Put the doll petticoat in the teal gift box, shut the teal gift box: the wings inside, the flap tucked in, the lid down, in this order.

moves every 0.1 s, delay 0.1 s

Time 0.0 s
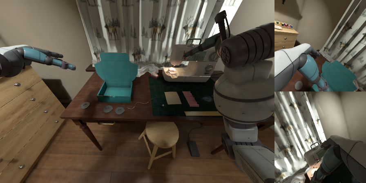C541 R575539368475553581585472545119t521486652i530630654m506630655e614619284 L421545342557550565575502433119t521513652i530370654m506370654e355607239

hold
B499502498
B496507491
B492514482
B489522473
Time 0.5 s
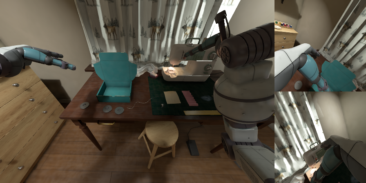C542 R575540368475553581585472545119t521486652i530630654m506630655e614619284 L421545342557550565575502433119t521513652i530370654m506370654e354607238

B486528466
B484532460
B482534457
B482536456
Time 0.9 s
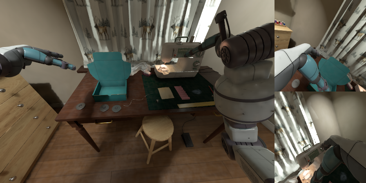C541 R575539368475553581585472545119t521486652i530630654m506630655e614619284 L421545342557550565575502433119t521513652i530370654m506370654e355607239

B483535457
B484533459
B486528464
B488523471
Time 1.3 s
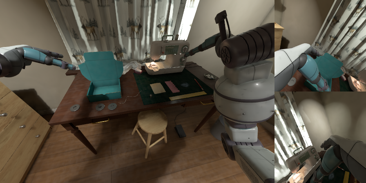C541 R575539368475553581585472545119t521486652i530630654m506630655e614620284 L421545342557550565575502433119t521513652i530370654m506370654e355607239

B491516479
B495509488
hold
hold
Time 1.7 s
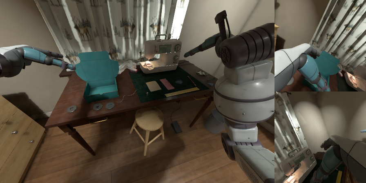C541 R575539368475553581585471545119t521486652i530630654m506630655e614620284 L421545342557550565575502433119t521513652i530370654m506370654e355607239

hold
hold
hold
hold
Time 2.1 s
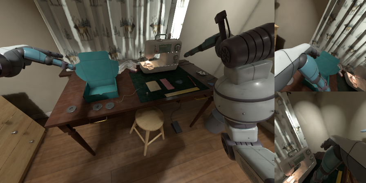C541 R575539368475553581585472545119t521486652i530630654m506630655e614619284 L421545342557550565575502433119t521513652i530370654m506370654e355607239

hold
hold
R494507510500497496500t500503501i500497501m500497500 L505496510501496509500t500497501i500503501m500503500
R488515521499493492500t500506501i500494501m500493500 L511493521501491519500t500494501i500506501m500507500e504477540
R485524532499490488500t500509501i500491501m500490500 L516491531501488527500t500491501i500509501m500510500e518477560
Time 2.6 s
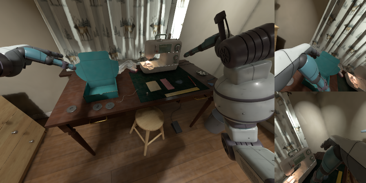C541 R573541371474554580582468547119t521488652i530628654m506629654e615620283 L422544345550554568577509436119t521512652i530372654m506372654e356603247

R483527538499488486500t500510500i500490500m500490500 L518491536500486532500t500490500i500510500m500510500e523473565
R480529540499486485500t500510500i500490500m500490500 L514494537497487535500t500490500i500510500m500510500
R478527539499486484500t500511500i500490500m500489500 L507499535494489536500t500489500i500510500m500511500
R477527538499486484500t500511500i500490500m500489500e512492498 L497508532491493536500t500489500i500510500m500511500
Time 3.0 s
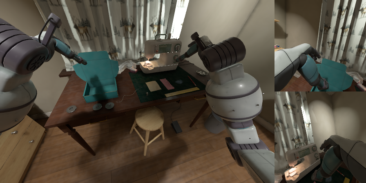C541 R565553386473562574565455561094t522501653i530614655m506616654e619619279 L426542359508569572575544450094t522499653i530386655m506385654e363589269

R477527539499486484500t500511500i500490500m500489500e511489502 L488515529489497535500t500489500i500510500m500511500
R478527539499485484500t500511500i500489500m500489500e509488504 L476523523487503534500t500489500i500511500m500511500
R478527539499485485500t500511500i500489500m500489500e505488507 L466528516486508531500t500489500i500511500m500511500
R478527539500486485500t500510500i500489500m500489500e503487511 L456530505487514525500t500497500i500502500m500501500
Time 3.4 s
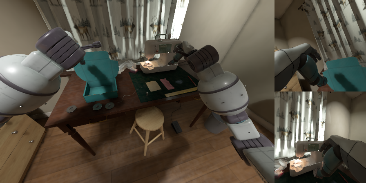C541 R556565402475570567539444573066t522514653i530601655m506601655e622614282 L418549370468573560546567442066t522486653i530399655m506399654e356578267

R477527539500486484500t500509500i500495500m500495500 L451530496488519518500t501485499i500509499m500505499
R477528539499486484500t500502500i500495500m500495500 L447526487487523509500t500501500i500503500m500503500e454490416
R478526538499486485500t500502500 L448519481486525502500t499499500i500502500e462489414
R480524535499487486500m500499500 L453511478485523494500t499503500e468477422
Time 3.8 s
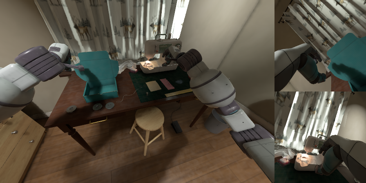C541 R547576419479577561510440579049t522523653i530592655m506593655e622607289 L398561368466576555512562422052t522478653i530406655m506404654e339573237

R483522531499489488500t500510498i500493498m500497499 L458505478485520488500
R485521529499490489500t500502500i500499500m500499500 L462501479484518485500
R485520527500491490500i500501500 L465500479484516484500
R487516523500493492500 L472498483487512486500
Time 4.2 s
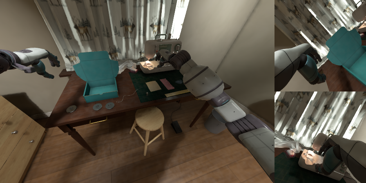C541 R540586431484581556487442580041t522528653i530588654m506590654e618602297 L381565359490590542495542409054t521479653i530405655m506405654e330560215

R492509513500496496500 L485497490493507491500
L496498497
hold
hold
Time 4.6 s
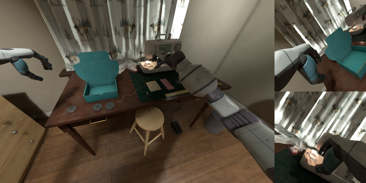C541 R538589436486582555480443579044t521526653i530590655m506591654e616600299 L376564355503594534491534406054t521479653i530405655m506405654e330558212

hold
hold
hold
hold
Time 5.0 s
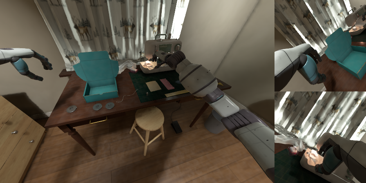C541 R538589436485582556480443579044t521526653i530590655m506591654e616601299 L376564355503594534491534406054t521479653i530405655m506405654e330558212

R497505507
R494510515
R491515523
R490516526
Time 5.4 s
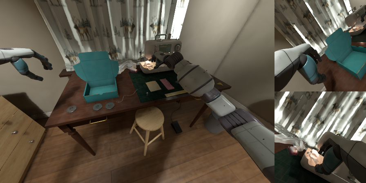C541 R536593441485582555480443579044t521526653i530590655m506591654e612601302 L376564355503594534491534406054t521479653i530405655m506405654e330558212

R490518525
R492518522
R494517518
R496516515
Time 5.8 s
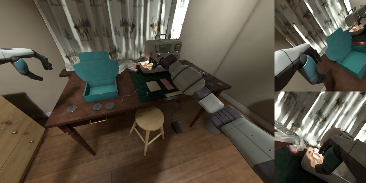C541 R532600451485582555480443580044t521526653i530590655m506591654e604602306 L376564355503594534491534406054t521479653i530405655m506405654e330558212

R497515511
R498512508e495500503
R499507504
hold
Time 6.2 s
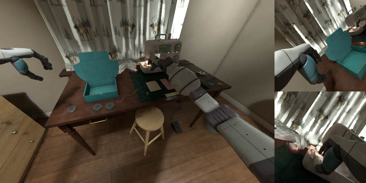C541 R531605454485582555480443579044t521526653i530590655m506591654e601602307 L376564355503594534491534406054t521479653i530405655m506405654e330558212

hold
Rt500502500i500499500m500498500
Rt500505500i500495500m500495500
hold
Rt500504500i500495500m500495500
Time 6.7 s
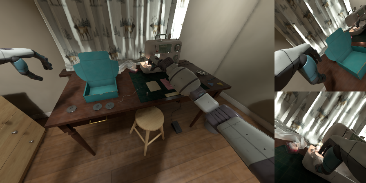C541 R531605454485582556480443579038t522528653i530587655m506587654e601603307 L376564355503594534491534406054t521479653i530405655m506405654e330558212

Rt500504500i500495500m500495500
Rt500504500i500495500m500495500
Rt500504500i500495500m500495500
Rt500504500i500495500m500495500
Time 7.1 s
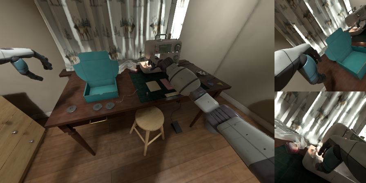C541 R531605454485582556480443579028t522533653i530581655m506581654e601603307 L376564355503594534491534406054t521479653i530405655m506405654e330558212

Rt500504500i500495500m500495500
Rt500504500i500495500m500495500
Rt500504500i500495500m500495500
Rt499505500i500495500m500495500
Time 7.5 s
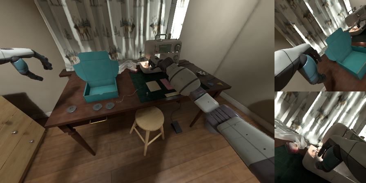C541 R531605454485582556480443579017t522538653i530575655m506575655e601603307 L376564355503594534491534406054t521479653i530405655m506405654e330558212

Rt499505500i500495500m500495500
Rt500505500i500495500m500495500
Rt500505500i500494500m500495500
Rt500505500i500494500m500495500
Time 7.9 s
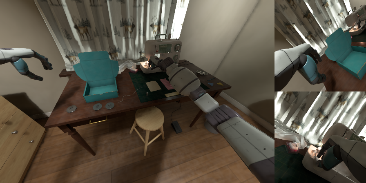C541 R531605454485582556480443579005t521543653i530569655m506569655e601603307 L376564355503594534491534406054t521479653i530405655m506405654e330558212

Rt500505500i500494500m500495500
Rt500505500i500494499m500494500
Rt500505500
Rt500506499m500500499
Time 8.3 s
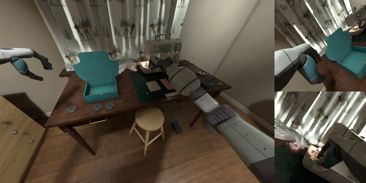C541 R531605454485582556480442579000t521548654i530563655m506564656e601602307 L376564355503594534491534406054t521479653i530405655m506405654e330558212

Ri500499500m500498499 L500500500
Rt501507497i500495498m500496498
R500500500t501507498i500494498
R501497496
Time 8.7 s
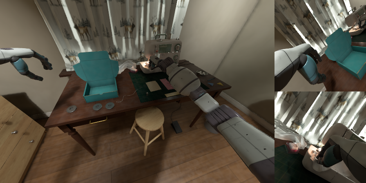C541 R531605454485582556480442579000t520550653i530561654m506563655e601602307 L376564355503594534491534406054t521479653i530405655m506405654e330558212

R502494491
R503489486t502509497
R503487482t502510497i499495498m500497499
R503485476t502511497i499494498
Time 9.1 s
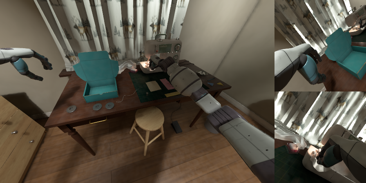C541 R532602450486582556480442579000t520550654i530561655m506561654e605603305 L376564355503594534491534406054t521479653i530405655m506405654e330557212

R502486470t502511497i499493498m500497499
R501486466t503513496i499493497m501497498
R500486466t503513496i499491497m501496498
R499488470t503514495e516499489
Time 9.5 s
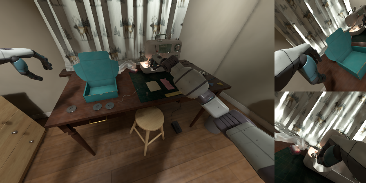C541 R533596437485582556480442579000t520551653i530562655m506560654e612605299 L376564355503594534491534406054t521479653i530405655m506405654e330557212

R499491476t503514495i500489496
R500496486t503515495m500495498
hold
R500500500
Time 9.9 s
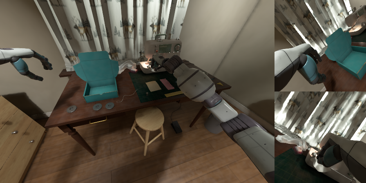C541 R533593429486582556480442579000t520552653i531562655m506560654e616605296 L376564355503594534491534406054t521479653i530405655m506405654e330558212

hold
hold
hold
Rt503514495i498489496
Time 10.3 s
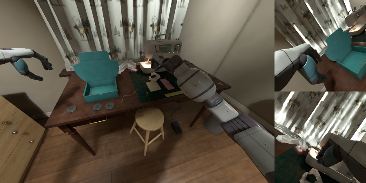C541 R533593429485582556480443579000t520552653i531562655m505559654e616605296 L376564355503594534491534406054t521479653i530405655m506405654e330558212

hold
Rt501499500i499502499m500505500
hold
Rt502500500
Rt502501500
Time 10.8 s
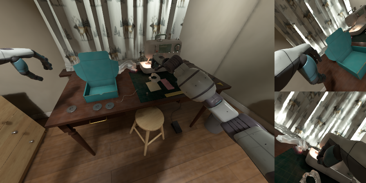C541 R533593429485582556480443579000t519549653i530562655m505563654e616605296 L376564355503594534491534406054t521479653i530405655m506405654e330558212

Rt502502499
Ri501503500
Ri501503500
Rt502504499i501502500
hold
Ri500503500
Ri500503500
Rt502503499i500503500
hold
Ri501503500
Ri501503500m500499500
Ri501503500
Ri500504500
Ri500504500
Rt501503499i500504500
Ri501504500
Ri501504500
Ri501504500
Ri500504500
Ri500504500
Ri501504500
Ri501504500
Ri501504500
Ri500504500
Ri500504500
Ri501504500
Rt501502499i501504500
Ri501504500
Rt501503499i500504500
Ri500504500
R500501500499499499500t501503499i501505500
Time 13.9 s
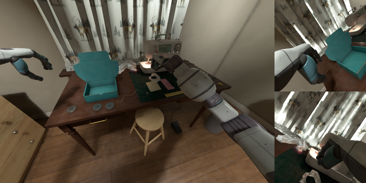C541 R533593429485582556480443579000t519549652i531561654m505563654e616605296 L376564355503594534491534406054t521479653i530405655m506405654e330558212

R502504500497496498500t501494501i502513502m500508501
R505507500496492497500t501480501i501523502m499523503
R509510500494488495500t501472501i500525501m500526501
R511512501492486494500i499522499m501516498
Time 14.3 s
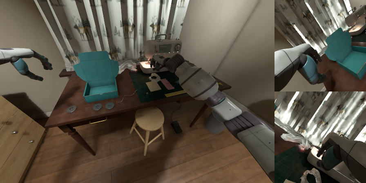C541 R534596429484586549469448580030t520533653i532583657m505583657e620599297 L376564355503594534491534406054t521479653i530405655m506405654e330558212

R510511501491485494500i499512498m501510498
R509512500491484495500i499505499
R510512500491484495500t501499500m500504500
R510512501491484494500t501500500i499500500
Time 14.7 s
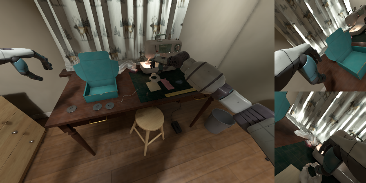C541 R538601428482592535448462576052t520521653i531594655m506593654e624589299 L376564355503594534491534406054t521479653i530405655m506405654e330558212

R510512501491485494500
R509513501491485494500i499499500
R508514500491485494500t501501500
R507515500491485494500
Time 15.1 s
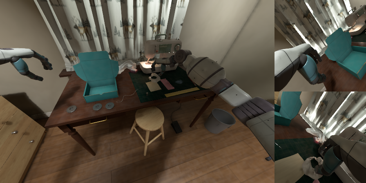C541 R542607427485597519429476566051t521522653i530594655m506593654e621585304 L376564355503594534491534406054t521479653i530405655m506405654e330558212

R507516500492487495500
R505517501494490495500
R503517501495494496500
R502517500497497497500
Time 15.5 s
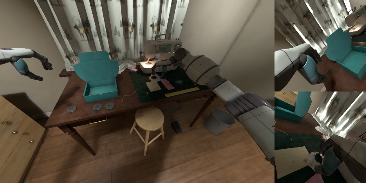C541 R545614427489599508418486556051t521522653i530593655m506593654e615583309 L376564355503594534491534406054t521479653i530405655m506405654e330558212

R501517500498499497500
R501517500
R500514500499500498500e499500501
R500512500
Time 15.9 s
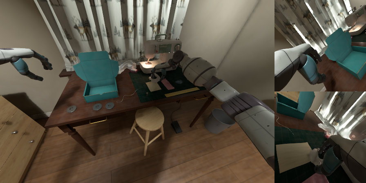C541 R545621427492600505417490555050t521522653i530593655m506593654e614585309 L376564355503594534491534406054t521479653i530405655m506405654e330558212

R500505501499500499500
R500503500i500499500
Rt500503500i500495500m500496500
Rt500504500i500494500m500495500
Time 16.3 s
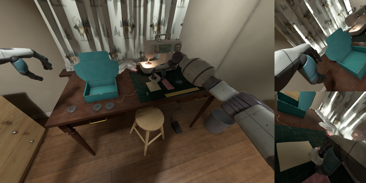C541 R545622427493600504417492555049t521523653i530592655m506592654e613584310 L376564355503594534491534406054t521479653i530405655m506405654e330558212

Rt500504500i500494500m500495500
Rt500504500i500494500m500495500
Rt500505500i500494500m500495500
Ri500494500m500495500
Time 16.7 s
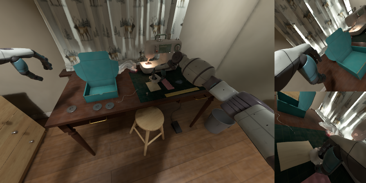C541 R545622427493600504417492555040t521524653i530584655m506585654e613584310 L376564355503594534491534406054t521479653i530405655m506405654e330558212

Rt500506500i500494500m500495500
Rt500506500i500494500m500495500
Rt500506500i500493500m500495500
Rt500507500i500493500m500495500
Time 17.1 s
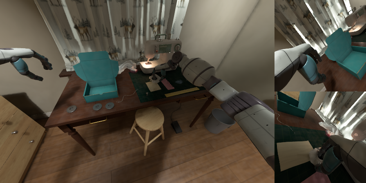C541 R545622427493600504417492555030t521527654i530576655m506579654e613584310 L376564355503594534491534406054t521479653i530405655m506405654e330558212

Rt500508499i500493499m500495500
Rt500508499i500493499m500495500
Rt500508500i500494500m500495500
Rt500507500i500495500m500495500
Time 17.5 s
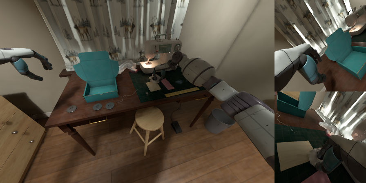C541 R545622427493600504417492555017t521533654i530568655m506573654e613584310 L376564355503594534491534406054t521479653i530405655m506405654e330558212

Rt500507500i500495500m500495500
Rt500509499i500494499m500495500
Rt500509499m500495500
Rt500508499m500495500
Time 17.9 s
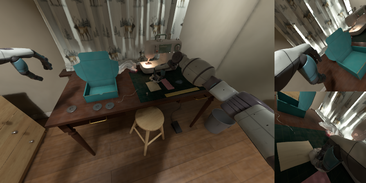C541 R545622427493600504417492555004t521540654i530562654m506567655e613584310 L376564355503594534491534406054t521479653i530405655m506405654e330558212

Rt500507500m500495500
Rt500506500m500495500
Rt500507500
Rt500508499
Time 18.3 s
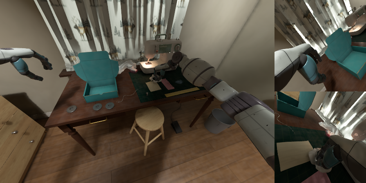C541 R545622427493600504417492555000t521545654i530561654m506561655e613584310 L376564355503594534491534406054t521479653i530405655m506405654e330558212

Rt500509499
Rt500509499
Rt501509497i500496499m500498499
Rt502518493i499490496m500495497
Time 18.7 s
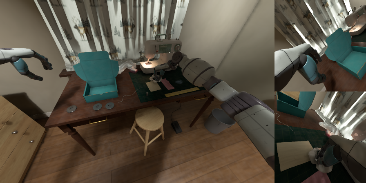C541 R545622427493600504417492555000t521549654i530563655m506561655e613584310 L376564355503594534491534406054t521479653i530405655m506405654e330558212

Rt503525489i499483493m501492495
Rt503526490i499483493
R499495500501500501500
R500487499502500502500
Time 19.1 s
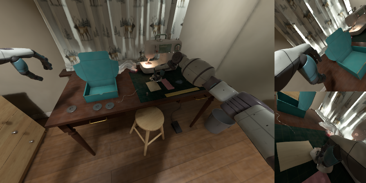C541 R545622427493600505417491555000t521553653i533562655m506558653e613584310 L376564355503594534491534406054t521479653i530405655m506405654e330557212

R499479497503500504500
R498474495503500505500
R495470492503501506500
R490466489504502507500
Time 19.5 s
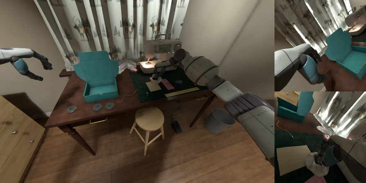C541 R543611425486599509418483555000t521553653i533562655m506558653e617584308 L376564355503594534491534406054t521479653i530405655m506405654e330557212

R487465486505503508500e517498488
R485464484506503508500t500498500i497502499m499506501
R486467484505503508500
R487473487504503507500i497501499
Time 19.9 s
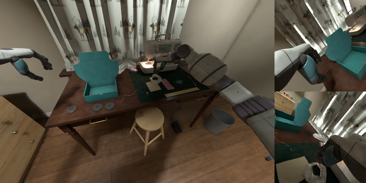C541 R537596420476596518423470557000t521552653i531565655m506562653e624583303 L376564355503594534491534406054t521479653i530405655m506405654e330558212

R492484492503502504500t502510496i499493497m500499499
R496493497t502510497i499493498
R499498500500500501500t502503499i500497499m500499500
R500500500
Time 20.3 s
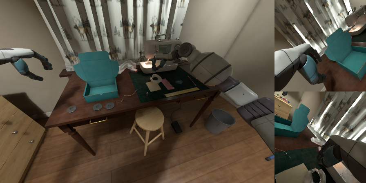C541 R535592418473594521426466558000t520552653i530565655m506563654e625584301 L376564355503594534491534406054t521479653i530405655m506405654e330558212

Rt501502499i500498499
hold
R500502503500502500500t501500500i500501500m500503500
R501505507499506500500t501488501i500512501m500511501
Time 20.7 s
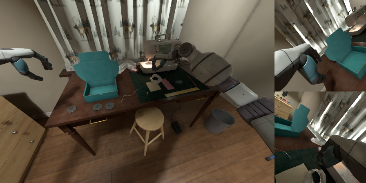C541 R535592418473594521426466559000t520552652i530566655m505564654e625584301 L376564355503594534491534406054t521479653i530405655m506405654e330558212

R502509511499510499500t501475501i501519501m499527503
R502511514499513499500t501473500i500521500m500520500
R502513515498515499500i500517499m501516499
R503514516498516498500t500492500m501507499
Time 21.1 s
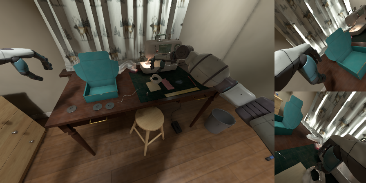C541 R536597423478595523437469571042t521525653i531588655m505587655e624584302 L376564355503594534491534406054t521479653i530405655m506405654e330558212

R504513516498517498500t500498500i499504500
R503513516498517498500m500502500e493501506
R503513516499516498500t500501500e491501507
R503513517499516498500e488503507
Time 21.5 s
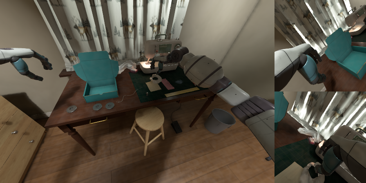C541 R538602430486596524455473585048t521523653i530592655m506592655e621585304 L376564355503594534491534406054t521479653i530405655m506405654e330558212

R503515516498515498500e487505507
R502517514498514498500e486506507
R502518512499511498500
R502517509499508499500
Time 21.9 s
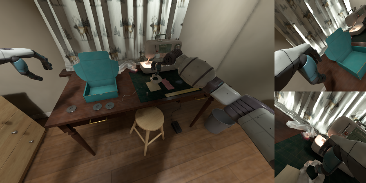C541 R539609436492597523472476593048t521524653i530592655m506592655e615587307 L376564355503594534491534406054t521479653i530405655m506405654e330557212

R501519505499505499500
R500518503499502499500
R500518502499501499500
R500518502499500499500
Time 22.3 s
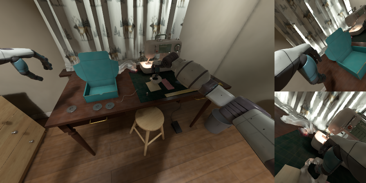C541 R540616438494598521476478595048t521524653i530592655m506592655e612590308 L376564355503594534491534406054t521479653i530405655m506405654e330558212

R499517501
R499514501499500500500
R500510501
Rt500502500i500497500m500498500
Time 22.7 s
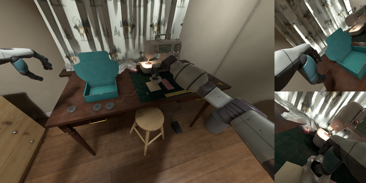C541 R539621438495598520476479595047t521524653i530592655m506592655e611592308 L376564355503594534491534406054t521479653i530405655m506405654e330558212

Rt500504500i500494500m500495500
Rt500504500m500495500
Ri500494500m500495500
Rt500504500i500494500m500495500
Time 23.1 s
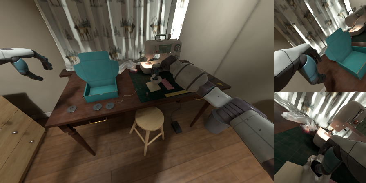C541 R539621438495598519476480595040t521525653i530585655m506587655e611591308 L376564355503594534491534406054t521479653i530405655m506405654e330558212

Rt500505500i500494500m500495500
Ri500494500m500495500
Rt500506500i500494500m500495500
Rt500507500i500494500m500495500
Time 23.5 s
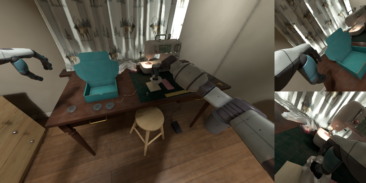C541 R539621438495598519476480595033t521526654i529578655m506580655e611591308 L376564355503594534491534406054t521479653i530405655m506405654e330558212

Ri500494500m500495500
Rt500508500i500494500m500495500
Rt500508500i500494500m500495500
Rt501509500i500493500m500495500
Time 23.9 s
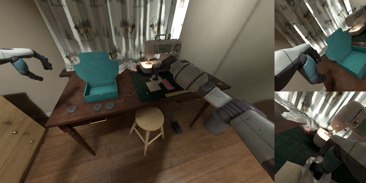C541 R539621438495598519476480595021t521531654i529571655m506574655e611591308 L376564355503594534491534406054t521479653i530405655m506405654e330558212

Rt501509499i500493499m500495500
Rt500510499i500493499m500495500
Rt500509499i500494499m500495500
Rm500495500
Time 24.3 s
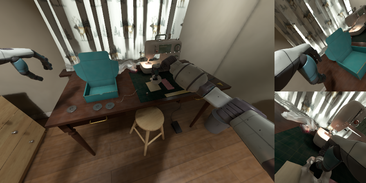C541 R539622438495598520476480595005t521540654i530563655m506568655e611592308 L376564355503594534491534406054t521479653i530405655m506405654e330558212

Rt500506500m500494500
Rt500506500m500494500
Rt500507500
Rt500508499
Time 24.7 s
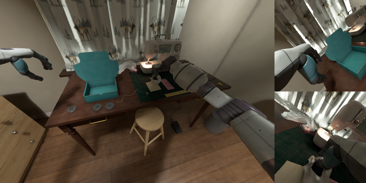C541 R539622438495598520476479595000t521543654i530562655m506561655e611592308 L376564355503594534491534406054t521479653i530405655m506405654e330558212

Rt500509499
Rt500509499
Rt501508498i500495499m500498499
Rt501513496i500491497m500496498
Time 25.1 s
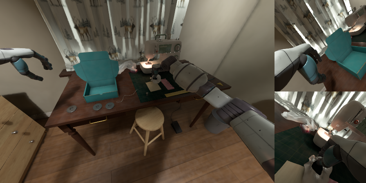C541 R539622438495598520476479595000t521546655i530564655m506561655e611592308 L376564355503594534491534406054t521479653i530405655m506405654e330558212

Rt502518493i499487495m500495497
R501502501t502519493
R501496499501499500500t502519494
R501488498501498500500
R500479496502497501500e509491499
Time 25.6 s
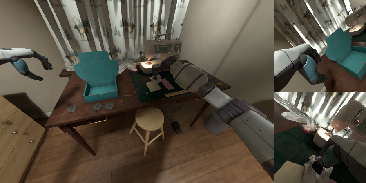C541 R539621438495598520475479594000t521547654i529563655m505559654e612591307 L376564355503594534491534406054t521479653i530405655m506405654e330557212

R500473494502496501500
R497469490503495501500
R495466488503493501500
R491466485503491502500
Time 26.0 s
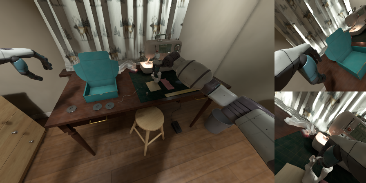C541 R539609435492597524469475592000t520547654i529563655m505559654e617587306 L376564355503594534491534406054t521479653i530405655m506405654e330557212

R489465484504489502500
R488465483504489502500
R488465483503489502500e510488498
R489469484503490502500e508488499
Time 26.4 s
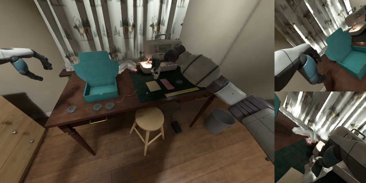C541 R534594428486595528457469585000t520547654i529563655m505559654e621583305 L376564355503594534491534406054t521479653i530405655m506405654e330558212

R492475488502492502500
R495487493
hold
R499500500500500500500
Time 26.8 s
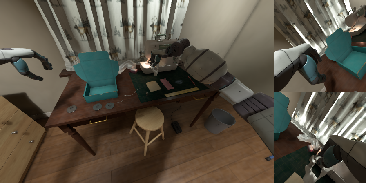C541 R530586424482594529450466580000t520547654i529563655m505559654e622581305 L376564355503594534491534406054t521479653i530405655m506405654e330558212

hold
R500500500
hold
hold
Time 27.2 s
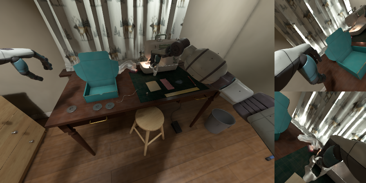C541 R530586424482594529450466580000t520547654i529563655m505559654e622581305 L376564355503594534491534406054t521479653i530405655m506405654e330558212

hold
R501500500
hold
hold
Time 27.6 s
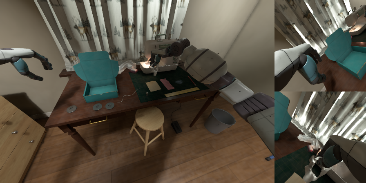C541 R531586424482594529450466580000t520547654i529563655m505559654e622581305 L376564355503594534491534406054t521479653i530405655m506405654e330558212

hold
hold
hold
hold
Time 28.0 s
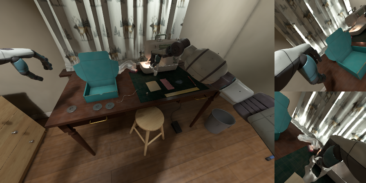C541 R531586424482594529450466580000t520547654i529563655m505559654e622581305 L376564355503594534491534406054t521479653i530405655m506405654e330558212

R487500494500497500500 L501501503500504501500
R472499486500493500500 L503502506501509503500
R459498480499490499500 L503504509501513504500
R454497477499488499500 L503505510500516505500
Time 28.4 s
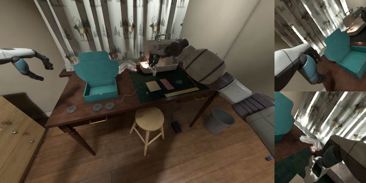C541 R523586420480594528445466576000t520547654i529563655m505559654e619582307 L377565357503594534482534408054t521479653i530405655m506405654e330559214

R451497476499487499500e483499512 L504504511500517505500
R451498475499487499500 L505504511500517506500
R451496475499487499500 L505504510500516506500
R450497475499487499500 L505504510500516505500
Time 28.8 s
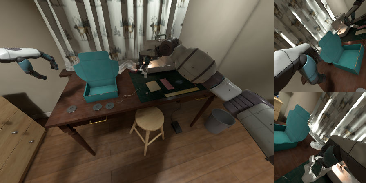C541 R502584410477595523431468565000t520547654i529563655m505559654e611582312 L379567361504594534458532415054t521479653i530405655m506405654e332563222

R449497477499488499500 L504503510501516505500
R449498478499488500500e472500515 L504504509501517505500
R449499480499489500500e471500515 L504504509500517505500e507505521
R449501483499490500500e468501514 L504503510500516506500
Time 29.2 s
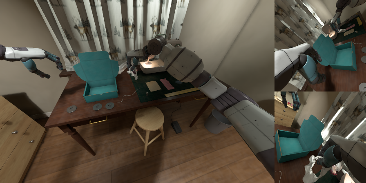C541 R481583400475595517420470552000t520548654i529563655m505559654e600582318 L381568365505594534436529428054t521479653i530405655m506405654e335566230

R448500486500490501500e465501513 L504502510500516506500
R449502488500491501500 L504504509500516506500
R449503490500492501500 L504504509500516505500
R449503491500492501500 L504504509500516505500
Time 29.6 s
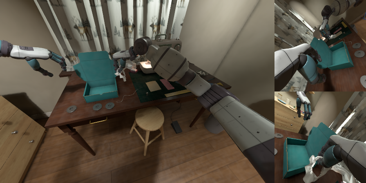C541 R459584394473595513414470541000t520548654i529563655m505559654e584583324 L382570369504594533419523446054t521479653i530405655m506405654e338568241

R449503492500492501500 L504503510500517506500
R449504492500493501500 L504503509500517506500
R451509493501493501500e462500506 L505503509500516506500
R455515494501494501500e465502504 L504504509500516506500
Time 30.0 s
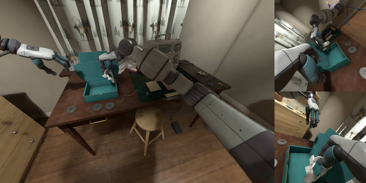C541 R437585391470595510410469531000t519548654i529563655m505560654e567583327 L384571373505594532407516468054t521479653i530405655m506405654e343568252

R467522496500496500500 L505503510500516506500
R480527499500497500500 L505503510500516505500
R490530501500499500500 L505503510500516506500
R495532501500500499500 L505504510500516506500
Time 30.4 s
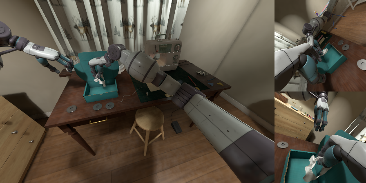C541 R425595390470595508408469526000t519548654i529563655m505560654e558587327 L386572377505595532401509491054t521479653i530405655m506405654e349567262

R497532501 L505503510500516506500
R497531501500500499500 L504503510500516506500
R496532501 L504504510500516506500e515488523
R496530502500500498500 L505504511500516506500
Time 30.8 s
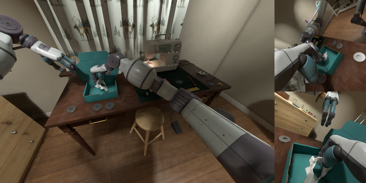C541 R423608390472596508408471526000t519548654i529563655m505560654e556592324 L388574381505595531401500515054t521479653i530405655m506405654e356563273

R498528502 L505503510500514505500
R498521501t503517494e498505498 L504502508500511504500
R499513500t503509497i500497499m500504500 L502501504500506503500
R499503500500500500500t502493499i501515502m500515500
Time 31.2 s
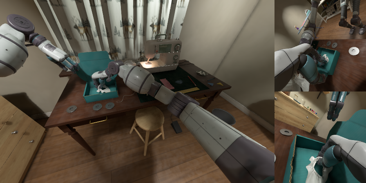C541 R422619390473596508407472526000t519548654i529563655m505560654e555595323 L389575385505595531406494533054t521479653i530405655m506405654e361560279

Rt502482499i500523500m501521501 L499500499
Rt502479500i500522500m501523501
Rt500486500i500514498
Rt500495500i500505499m500507500
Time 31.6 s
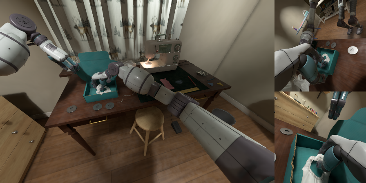C541 R422619391473596508407472526032t522531653i530585655m506583655e555595323 L389575385504595531406494534054t521479653i530405655m506405654e361560280

hold
hold
hold
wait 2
R503489499t500497500i500503500m500503500
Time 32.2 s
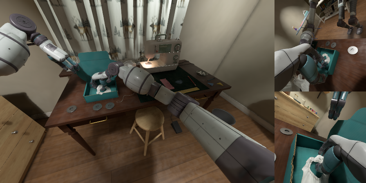C541 R422619391473596508408472526038t521529653i530587654m506587655e555595323 L389575385504595531406494533054t521479653i530405655m506405654e361560279

R507477498
R510465497
R513461497500499499500m500501500
R516460499501496499500t500496500i500504500m500504500
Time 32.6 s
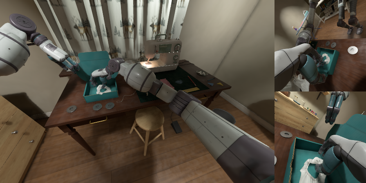C541 R425609390473596508408472526043t521526653i530590654m506590655e558590325 L389575385504595531406494533054t521479653i530405655m506405654e361560279

R520462503503492498500t500495500i500505500m500505500
R527466507505485496500
R531471510507479495500
R532477512508477494500e505474508
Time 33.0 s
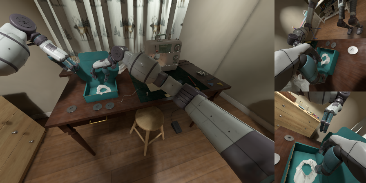C541 R435593391476597510404475509053t521522653i530595654m506595655e562582328 L389575385504595531406494533054t521479653i530405655m506405654e361560279

R532482513509476494500
R532485513509476493500
R531486513509475493500
R531485513509475493500
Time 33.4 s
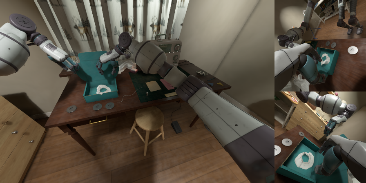C541 R448586396479597515405484473053t521521653i530595654m506595655e563572331 L389575385504595531406493533054t521479653i530405655m506405654e361560279

R531485513509476493500
R532485513509476493500
R531485513508476494500
R527487512507479494500
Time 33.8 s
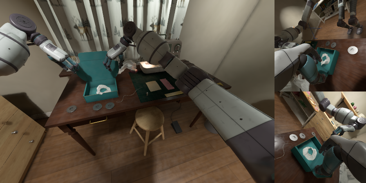C541 R462579402481596522420497440053t521521653i530595654m506595655e560562333 L389575385504595531406493533054t521479653i530405655m506405654e361560279

R522490509506484495500e497477504
R513495505504491496500
hold
hold
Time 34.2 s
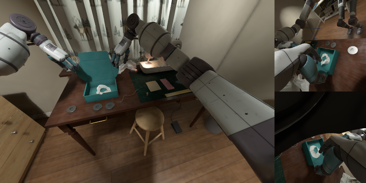C541 R470575405481595525433506426053t521521653i530595654m506595655e560556334 L389575385504595531406494533054t521479653i530405655m506405654e361560279

hold
hold
Le495491496
Le491482493
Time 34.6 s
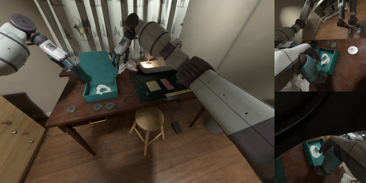C541 R470575405482595525433506426053t521521653i530595654m506595655e560556334 L390575385504595531406494533054t521479653i530405655m506405654e360559279

Le491479493
Le492480493
R500500500 Le492480492
Le493480493
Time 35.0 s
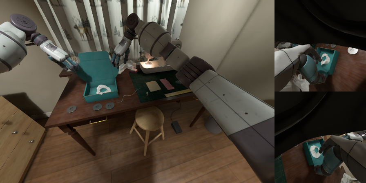C541 R470576405482595525433506426053t521521653i530595654m506595655e560556334 L389575385504595531406493533054t521479653i530405655m506405654e357550276

Le495480496
Le496481496
Le496480494
hold
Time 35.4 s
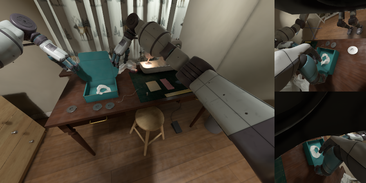C541 R470575405482595525433506426053t521521653i530595654m506595655e560556334 L390575385504595530406494533054t521479653i530405655m506405654e355542274

hold
hold
hold
hold
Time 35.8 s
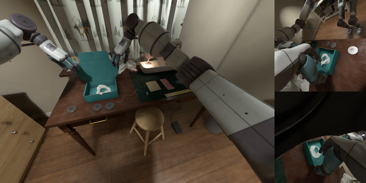C541 R470576405482595525433506426053t521521653i530595654m506595655e560556334 L390575385504595531406494533054t521479653i530405655m506405654e355541274

R498501505 L499501505
R495502511 L498502511e508496510
R491503516 L497503517
R490503519 L497503520
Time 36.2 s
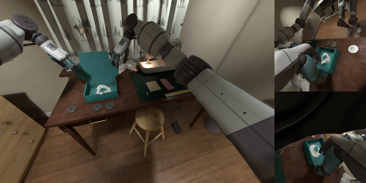C541 R468576409482595524433506426053t521521653i530595654m506595655e555553335 L389576389505595530406494534054t521479653i530405655m506405654e358539278

R488502518 L500502520
R487502514 L503502518
R484500508 L509501514
R483500502501500500500 L513501510
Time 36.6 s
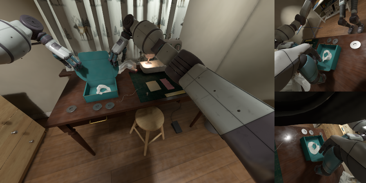C541 R462577415482595524433506426053t521521653i530595654m506595655e543548334 L390577396505595530406494534054t521479653i530405655m506405654e365539285

R482500498 L516500506
R482500496 L517500505e504497503
R482500495 L518500505
R484500495500501500500t500503500i500499500m500498500 L516500504500499500500t500498500i500502500m500502500
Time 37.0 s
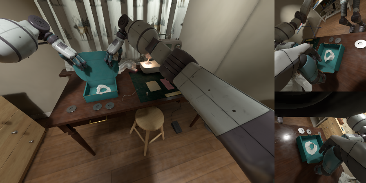C541 R455577414482595525433506426053t521521653i530595654m506595655e538548334 L397577399504595530406494533054t521479653i530405655m506405654e367539287

R490500494500506500500t500506500i500495500m500495500 L512501499500494500500t500495500i500505500m500505500
R496500493500511500500m500495500 L506500495500488500500i500505500m500505500
R501500493499512500500t500499500i500495500m500499500 L502499494499487500500t500501500i500505500m500505500
R500499494499511500500i500496500e519507501 L502499495499489500500i500505500m499500500
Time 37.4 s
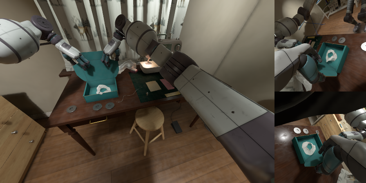C541 R452577411486595526425506434046t520525653i530590654m506592655e542552334 L400577398500595530402493521047t520476653i530410655m506408655e363540284

R499500497499511500500i500496500 L503500497499490500500i500506500m500500499
R500501497499511499500i500496500 L502500497499490500500i500506500
R499500496499510499500i500496500 L503500498499490500500i500506500
R499499496499510500500t502501500i500496500 L503499498499490499500i500506500m499500500e492497490
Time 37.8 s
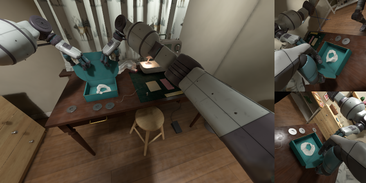C541 R452577409491596527416507446046t519522653i530585654m506592654e547553334 L401577396495596528401493507046t519479653i530417655m507408654e360540280

R499500496499510500500i500496500 L503500497499490499500i500506500m499499501
R498500496499510500500i500496500 L503500498499489500500i500506500
R497500497499510500500i500496500 L504500498499490500500i500506500
R497500497499509500500i500496500 L504500498499490500500i500506499
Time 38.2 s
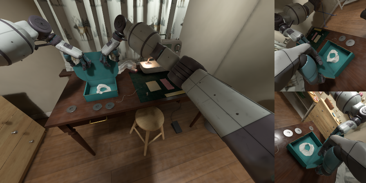C541 R451577408495596526409506458044t518521653i530580654m507591654e551555334 L403577395492597525400494494043t518480653i530425655m507409654e358539277

R497500497499509499500i500495500 L504500499499491500500i500506499
R497499496498509499500i500495500 L504499499499491500500i500505500
R497499497498508500500i500495500 L504499499499491500500
R496500497499507500500i500495500 L504500499499492500500i500504500
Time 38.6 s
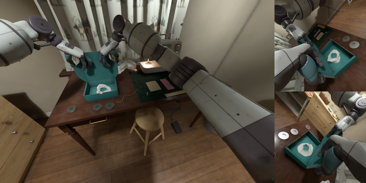C541 R451577407498597524405506469041t518521653i530574655m507590654e552556334 L404577394490597522402494482040t518480653i530431655m507409654e356538275

R496500497499506499500i500495500 L504500500499493500500t504494500i500501499m499500500
R496500497499505499500i500495500 L504500500499495500500t504487499i500505498m499502500
R496500497499504499500i500495500 L504500500499496500500t504481497i500508496m499504499
R497500497499503500500i500495500 L504500500499497500500t504480497i500509497
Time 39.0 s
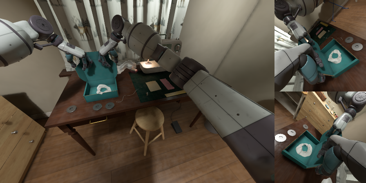C541 R450577406501597522403507476038t518520653i530568655m507590654e553556334 L405577394488597520403493475029t519474653i530437652m506412654e356538275

R497499498499502500500t503510500i500497499m499499500 L504499500499498500500t504482497i500508498m500505499
R497499499t503517498i500494497m499496499 L504499500499499500500m500505499e501495500
R496499498t504522497i500492496m500495499 L504499500499499500500t502489498i500504500m500505500
R497500498499501500500 Lt501489498i499505499m500504500
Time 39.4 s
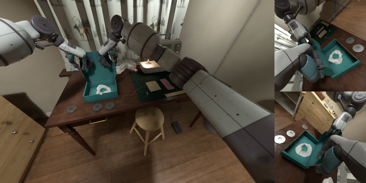C541 R449577405502598521403507478024t521529653i530561652m506587653e552556334 L406577394488598518404493473013t522464652i530444651m506418653e356537275

R497500499t502516497i500494498m500494499 Lt501487497i499506499m500504500
Rt501513497i500495499m500495499 L502500500t501486497i499507498m500504500
R498499499i499495499m500495499 Lt502485496m500504499
Rt501511497i499494499m500496500 Lt502484496m500504500
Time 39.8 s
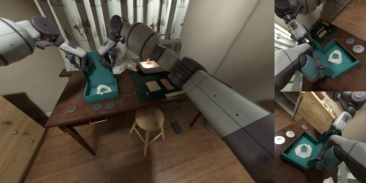C541 R449577405502598520403507479011t522537652i530556651m506581652e552556334 L406577394488598517404493472010t521464652i529445652m506422653e356537275

R499499499500499500500t501512497m500496500 Lt502483496
Rt501513497i500494498m500497500
R498500500t501515497i500494498m500497500 Li500506497
Rt501516496m500497500
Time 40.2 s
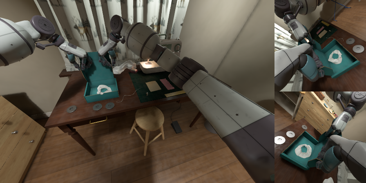C541 R449577405502598520403507478008t522537652i529555652m506576652e552556334 L406577394488598517404493472008t521463653i529445652m506425653e356537275

R500500500500500500500t501517496m500497500 L500500500500500500500i500507497
hold
Lt501486496
Ri500494497
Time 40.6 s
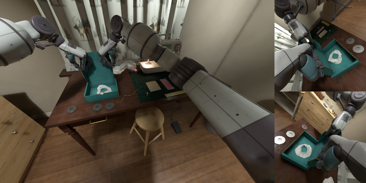C541 R449577405502598520403507479006t522537653i529555652m506573652e552556334 L406577394488598517404493472007t521462653i529444652m506425653e356537275

hold
hold
R498499499
R497499499 L502500501500501500500
hold
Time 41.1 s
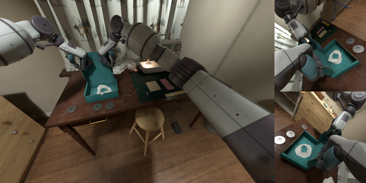C541 R449577405502598520403507479006t522538653i531556652m506573652e552556334 L406577394488598517404493472007t521463653i529445652m506425653e356537275

R497499499 L503500501
hold
hold
hold
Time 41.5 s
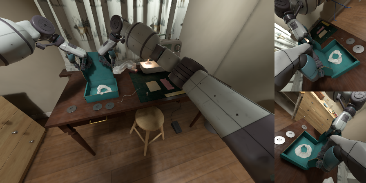C541 R449577405502598520403507479006t522538653i531556652m506573652e552556334 L406577394488598517404493472008t521463653i529445652m506425653e356537275

R499502492505499501500 L504502494505501501500
R501506485510499503500 L506506486510501502500
R503509478515499504500 L508509480514501503500
R503512476517499505500 L508513478516501504500
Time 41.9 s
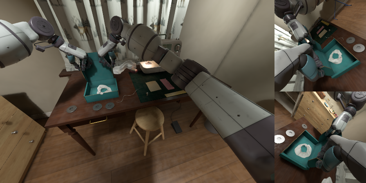C541 R449578402500596530402507479007t523538653i531556653m506573652e561562333 L407578390486595526404493472008t521463653i529445652m506425653e350539267

R503515476517499505500 L508516478518501504500e475508460
R503517477517499505500 L507518479518501504500
R503519479517499505500i498492496 L506520480518501504500
R503520480517498505500 L506521481517501504500
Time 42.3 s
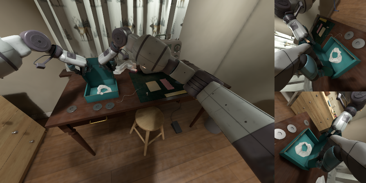C541 R451583393494585553402505481007t523537653i531556653m506573652e576573329 L410583382480585549405495470008t521463653i529445652m506425653e340542252

R503520481517498505500e531524486 L506522482517501504500
R503520481517499505500 L506522483518502504500
R503522482517499505500 L505524484518502504500
R503522484518499505500 L504525485518501504500t501488497i500505498
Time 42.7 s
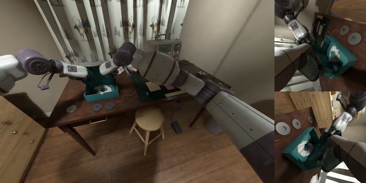C541 R453590386489569572402503481007t523538653i529557653m506573652e588583323 L412590375476568569405497470008t521463653i529445652m506425653e335548238

R502523486518498505500 L503526486517501504500t500496499i500502499
R502523487517498505500 L501526487517502505500t500501500i500499500
R503522489516499504500 L499523489516501504500m500499500
R503519492513499503500 L497520491513501503500t501499500i500497501m500498500
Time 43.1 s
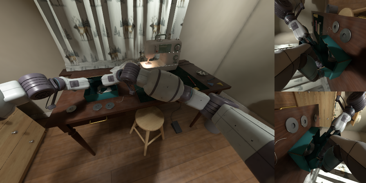C541 R454598381483548586402501480006t522538653i529557653m506573652e595597313 L412598370473548584405499470010t519467653i529447651m506425653e333558228

R501511496508499502500 L496511492508501502500t501498500i500495502
R500504499i500490496m500498500 L497503493t502500499i500489503m500496500
L499495487t502504499i500484502m500493500
L501491480t502506500i500481502m500491501
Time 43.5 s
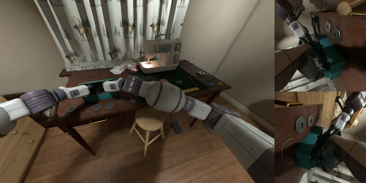C541 R454601380481539590402500480005t521540653i529557653m506572652e597602310 L411601367473540588404500471015t520467653i529443653m506422653e332561223

L501486472t501504500i501488499
L499484468t500498501i501487501m500500502
L488486468497497499500t500500501i501487501m500498501
L474489471494493498500t500504500i500486501m500495500
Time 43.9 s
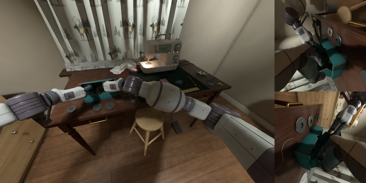C541 R454602380481539590402500480004t521539653i529557653m506572652e596602310 L411595355473540588404500470031t521471653i529424654m506415655e329556211

L461491479491490497500t500505500
L455491489489488497500t500501500i500498500m500499500
L457486507487487496500t500501500i500497500m500499500
L465480522486487496500t500504500i500494500m500496500e501494522
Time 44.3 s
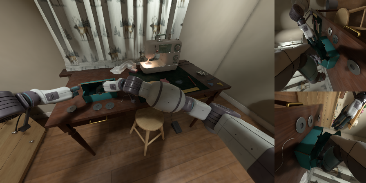C541 R454602380481539590402500480004t521539653i529557653m506571652e596602310 L394592347462552577410499456041t521474653i530414655m506411654e328549203

L479477532486486496500t500508500i500491500m500491500e503497542
L492477535487486496500t500511500i500490500m500489500e506497554
L507480537487486496500t500512500i500489500m500489500e510500564
L517482539487486496500t500512500i500489500m500489500
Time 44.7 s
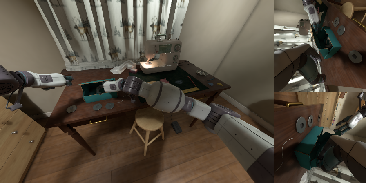C541 R454602380481539590402500480004t521539653i529557653m506571652e596602310 L386583359453568557420494441061t521483653i530403655m506401654e331548223

L524485540487485496500t500511500i500489500m500489500
L527488539487485496500t500509500i500491500m500491500
L530493538487486497500t500505500m500496500
L532499538487486497500t500501500e534492567
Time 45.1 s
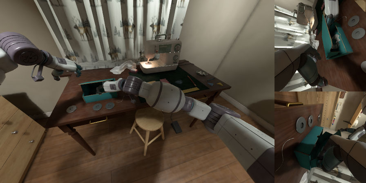C541 R454602380482539590402500480004t521539653i529557653m506571652e596602310 L396578374449580532432486428087t521496653i530390655m506388654e341548253

L533506537487486496500e538492564
L534511536487486496500e542495561
Rt501515496i500489495m500499500 L535516535488486497500e544499556
L536518535488486497500e547500552
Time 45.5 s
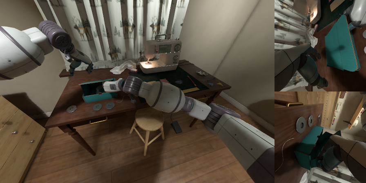C541 R454602380482539590402500480004t521539653i529557653m506571652e596602310 L409582387450586505447473420088t521496653i530389655m506388654e358545278

L536519534488487496500e550501549
L536519534488487496500
L536520534488486496500
L534522532488487497500
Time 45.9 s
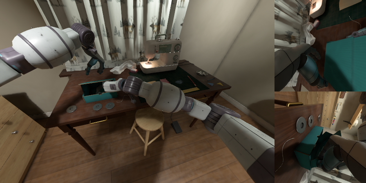C541 R455602380482539590402500480004t521540653i528557653m506571652e596602310 L424589400456587479461460417088t521496653i530389655m506388654e382546298

L527527523489488497500
L518531512491490497500
L508529500495493498500
L503522494498497499500e499509499
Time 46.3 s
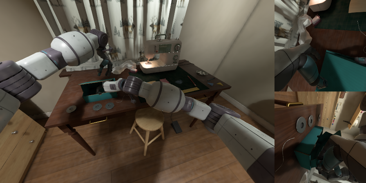C541 R454602380481539590402500480004t521540653i528557653m506571652e596602310 L435601407466584458473448419087t521496653i530389655m506388654e398550307

L501511494500499500500
hold
hold
L500501500
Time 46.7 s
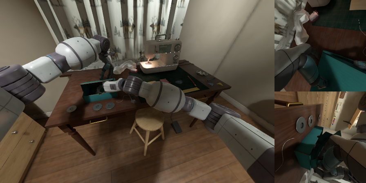C541 R454602380481539590402500480004t521540653i528557653m506571652e596602310 L436605405466584457474448419087t521496653i530389655m506388654e397551307

Ri501488495
hold
R501501500t500507498i499494497
R502501501t499500500i497500500
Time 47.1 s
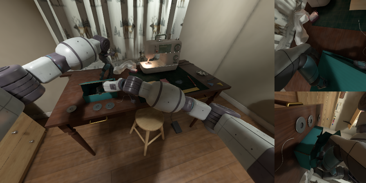C541 R454602380481539590402500480004t522539653i531556653m506571652e597602310 L436605405466584457474448419088t521496653i530389655m506388654e397551307

R504501501i497501500m500501500
R504500501t500501500i499503501
R504500500t500501499m500502500
R504499499t500500499i499503500m500502500
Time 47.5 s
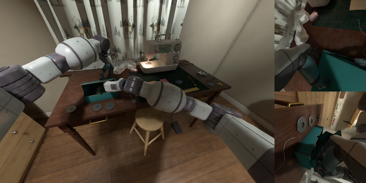C541 R456602380481539590402500480007t521537653i528557653m506572652e598601310 L436605405466584457474448419088t521496653i530389655m506388654e397551307

R504496493t500496499i499511501m500505500
R506492485t500493500i500519501m500510501
R508487475498500500500t501490500i501524500m500513501
R510483467494500499500t501490501i502521500m500514502
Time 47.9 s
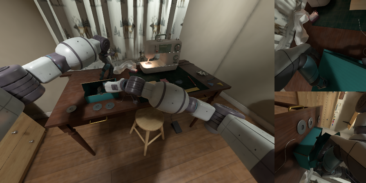C541 R458599374481540590402500480027t521530653i528574654m506582653e601601308 L436605405466584457474448419088t521496653i530389655m506388654e397551307

R510480464487500497500t500491500i501517500m500512501
R509479467481500495500t500496500i501509501m500506501
R507480473476499494500t500499500
R506483479474499493500t500501500m500499500
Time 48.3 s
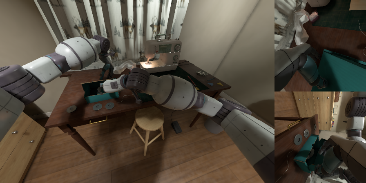C541 R462592360484561577402500479048t521523653i529590655m506592655e602591313 L436605405466584457474448419088t521496653i530389655m506388654e397551307

R504484484473499493500t500502500
R502485490473499493500t500502500
R501485497473500494500e482473517
R500486503473500494500
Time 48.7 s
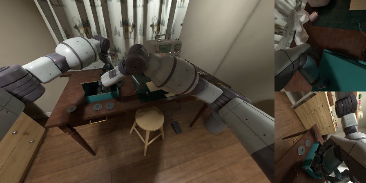C541 R464586354490586550403501477046t521525653i530590655m506591654e597580320 L436605405466584457474448419088t521496653i530389655m506388654e397551307

R498487507473499494500
R497489510473499493500
R496489512474499493500
R496489513475499494500 Lt501499500
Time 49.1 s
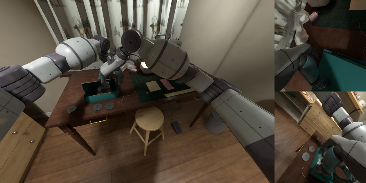C541 R464582356497599513403501476045t521525653i530590655m506591654e586573326 L436605405466584457474448419088t521496653i530389655m506388654e397551307

R497490512477500494500
R497492510480500495500
R498495507486500496500
hold
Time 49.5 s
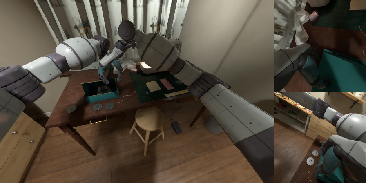C541 R463579359504599484403500475045t521525653i530590655m506591654e575570330 L436605405466584457474448419088t521496653i530389655m506388654e397551307

hold
R500500500500500500500
R500500500
Lt501499500
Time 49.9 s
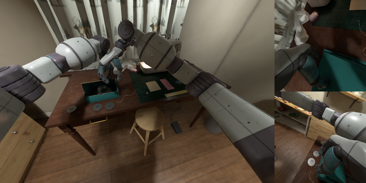C541 R463578359504598483403500475045t521525653i530590655m506591654e574570330 L436605405466584457474448419087t521496653i530389655m506388654e397551307

R500504503
R501509507500499500500 L500500499
R501512509 L500500500498500499500
R500510507 L500498501494500498500
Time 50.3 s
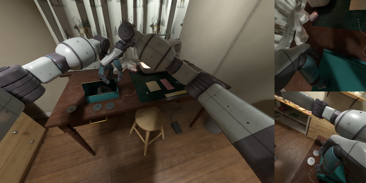C541 R463581361505598483404500474045t521525653i530590655m506591654e574571330 L436605405467583456474447419086t521495653i530389655m506388654e398551307

R500510504502500500500 L500497501492500498500
R500513501503500501500m499500500e506504498 L500497501492500498500
R501517499504500501500e510506497 L501498500494500498500t500501500i501503500
R501520499505501500500m498500501 Li502505500
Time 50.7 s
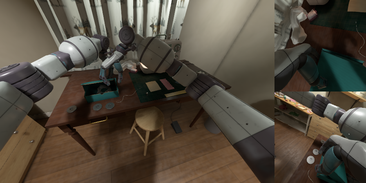C541 R463585361503599486404499472045t521525653i530590655m507591654e575573329 L435603405469579447473440425090t522495653i528383654m506388654e404550310

R500520499505501500500 L501500498i503508501
R500519500506502501500m497499501 Li503510501
R501515502505502501500 L501501497i503513502
R502510503m497498500 Li504515502
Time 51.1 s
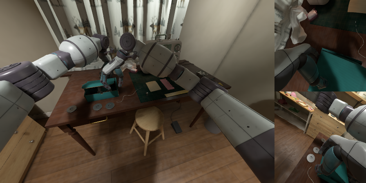C541 R463592360501600494404499471046t521525653i530590655m507592655e579577327 L435603405470580448474440424092t522496653i528380653m506388654e404550310

Rm496497499 Li504517502
Li504519502
R500503505 Li504520502
R500506505502503499500m496497500 Li504522502
R500512505505503500500m496496500 L502501496i504523502
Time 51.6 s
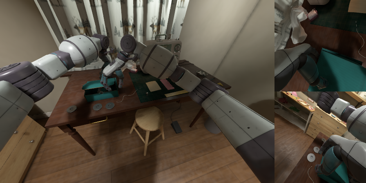C541 R463592360500600495404499470046t521525653i530590655m507592655e580578327 L436603405470580448474440424092t522496653i528380653m506388654e404550310

R500516506505504500500 Li504524502
R500517509 L501501496i505526502
R499515510m496497499 L500501498i504525501
R498513508
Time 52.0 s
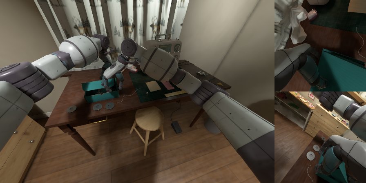C541 R463598361499600500404499472044t521525653i530590655m504589655e581580325 L436604404469579447474440425083t522496653i532397656m506388654e404550310

R498510508m498500500 L500499500501501500500i501507499
R498509510m499501500 L500500500504501501500i501502500
R497507511m499501500 L500502500506500502500i501498500
R496506512m500502500 L500503499506500502500i498496500
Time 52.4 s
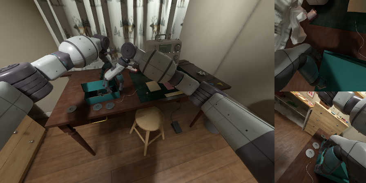C541 R462602365500600500404500473044t521525653i530590655m502589654e579582326 L436604405468581450473442423081t522496653i534402655m506388654e401551309

R497504509m501502500 L501502499505500501500i498495500
R499503505 Li499494500
Rm501502501 Li498493500
Rm501501501 L500501500500501500500i498494499
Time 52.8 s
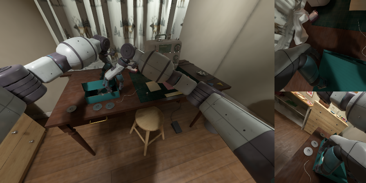C541 R461603368500600500404500473045t521525653i530590655m504590654e578582326 L436604405467583455475446420084t522496653i532395655m506388654e398551307

Rm502501501 Li498495499
hold
Rm501500500 Li500498500
Rm501500500
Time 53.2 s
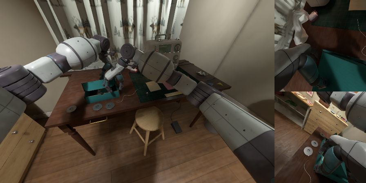C541 R461603368500600500404500473045t521525653i530590655m506591655e578582326 L436605405467583455474446420087t521496653i529389654m506388654e398551307

hold
R499499501 L500501500501500500500t500502500i500498500m500498500
R499496502m499500500 L501503499503500501500
R499497501504500501500 L501505498504500501500t500502500
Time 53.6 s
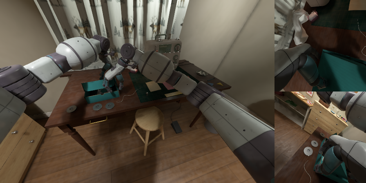C541 R461603368500600500404500473045t521525653i530590655m507591655e577581326 L436605405467583456474447419089t521497653i530387654m506387654e397551307

R500502499512500503500e515501496 L501506496505500501500
R501507498517500505500 L500507495505499501500
R501509498519500506500 L500507495505499501500t504500501
R501509498519500506500m499500499 L501507496505500501500t506501501i500498500m500498500
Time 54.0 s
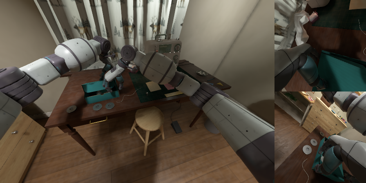C541 R461604368496598517404500473045t521525653i530590655m507591655e585584323 L436606404465585461475451416093t517500653i530386654m506386654e393553305

R501508498520500506500m498500499 L501508497505500501500t507500501
R500505498515500505500 L500508498505500501500t509499501
R500502499508500503500 Lt509497501e492500496
Lt509496501
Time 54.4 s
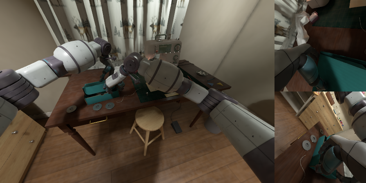C541 R461607368489591540404500473045t521525653i530590655m505590654e592588319 L436608404463586465476455414098t518503653i530385654m506385654e391553304

L500503500501499499500t509496501
Rm500501501 Lt509495501
hold
R500501499503501501500 L501504499503499500500t509494501
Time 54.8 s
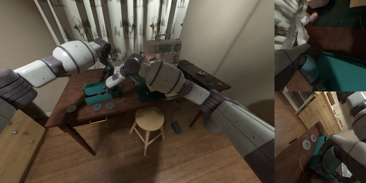C541 R461607368489590541404500473045t521525653i530590655m505590654e592588319 L436608403464586465475455414097t521502653i530385654m506385654e391553304

R501502497511501503500m500502501 L501505498505499501500t508494501
R502503493516500505500 L502508497506500501500t508496501i500498500m500498500
R504502489516500505500 L502509497506500501500
R511500484511500504500 L502510499506499501500t507498501i500497500m500497500
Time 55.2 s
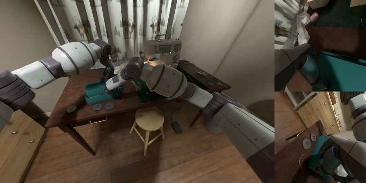C541 R462607366485582555404500473045t521525653i530590655m506590655e598592315 L437609403462588469476459412097t522501653i530383654m506384654e388554302

R523498479e530500485 L501510500507499502500t506499501i500497500m500497500
R534493481501500500500e537492485 L501509500507499502500t504499501
R540488488m500499500e538487484 L501507498506500501500
R542484496e537484484 L500507498504500501500t502497501
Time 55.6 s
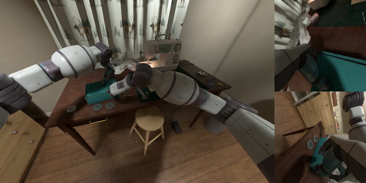C541 R472604359483577561404500473045t521525653i530590655m506592655e612590308 L437612403461589476477465409103t524504653i530380654m505380654e385556300

R542480504e536480485 L500507499504500501500t502498501
R542478508 L500506500
R541477510 Lt502498500
R532483507
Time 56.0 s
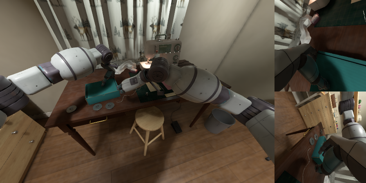C541 R490596360483577561404500473045t521525653i530590655m506591655e626582301 L437613403459589479477468408104t523504654i530380654m505380654e384556300

R516491504 Lt502497500
hold
Lt501498500
hold
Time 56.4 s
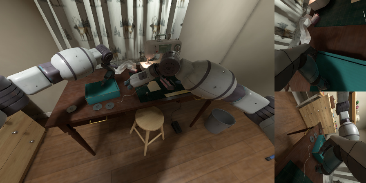C541 R496592361483578561404500473045t521525653i530590655m506591655e629580299 L437613403459589479477468408103t523504653i530380654m505380654e385556300

Lt501497501
R502499501 L499502500t501497501
R511494503 L498491502t501497501
R519490505 L497479503502500499500
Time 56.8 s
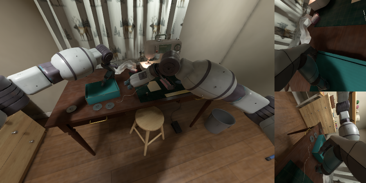C541 R498592362483578561404500473045t521525653i530590655m506591655e631579299 L437612403459589479478468408103t523503653i530380654m505380654e385556300

R515491503 L495469501503500498500t499499500
L493466496504499497500t498501500e486486492
R500500500 L484466488506499494500e472487482
L477466480508498491500t499502500
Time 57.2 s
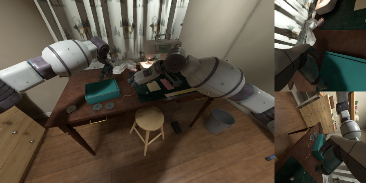C541 R501589362483578561404500473045t521525653i530590655m506591655e633578297 L434598402464592484477475406102t522503654i530380654m505380654e378551296

L472468474510498489500
L473468472511498489500
L473469472510498489500
L474470473510498489500
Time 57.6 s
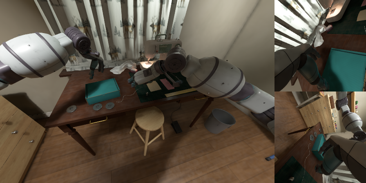C541 R502589363483578561404500473045t521525653i530590655m506591655e633578297 L424585391479598498477493403104t521504654i530380654m505380654e359551279

L476474477509498490500e468497460
L481480481507498492500e476497467
L489488489503499495500
hold
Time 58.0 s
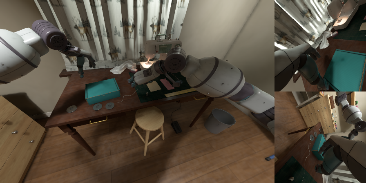C541 R502589363483578561404500473045t521525653i530590655m506591655e633578297 L416576384490599508479506402104t521504654i530380654m505380654e349551265

hold
hold
hold
hold
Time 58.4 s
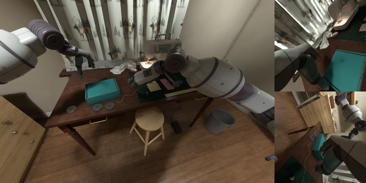C541 R502590363483578561404500473045t521525653i530590655m506591655e633578297 L416576384490599508479505402104t521504654i530380654m505380654e348551265

hold
R500500500
hold
hold
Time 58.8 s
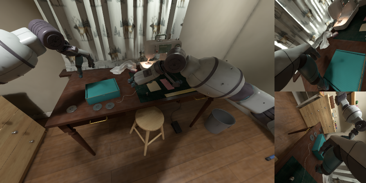C541 R502590363483578561404500473045t521525653i530590655m506591655e633578297 L416576384490599508479505402104t521504654i530380654m505380654e348551265

hold
hold
hold
hold
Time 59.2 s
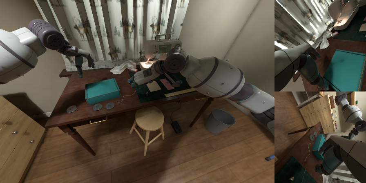C541 R502590363483578561404500473045t521525653i530590655m506591655e633578297 L416576384490599508479505402104t521504654i530380654m505380654e348551265

done
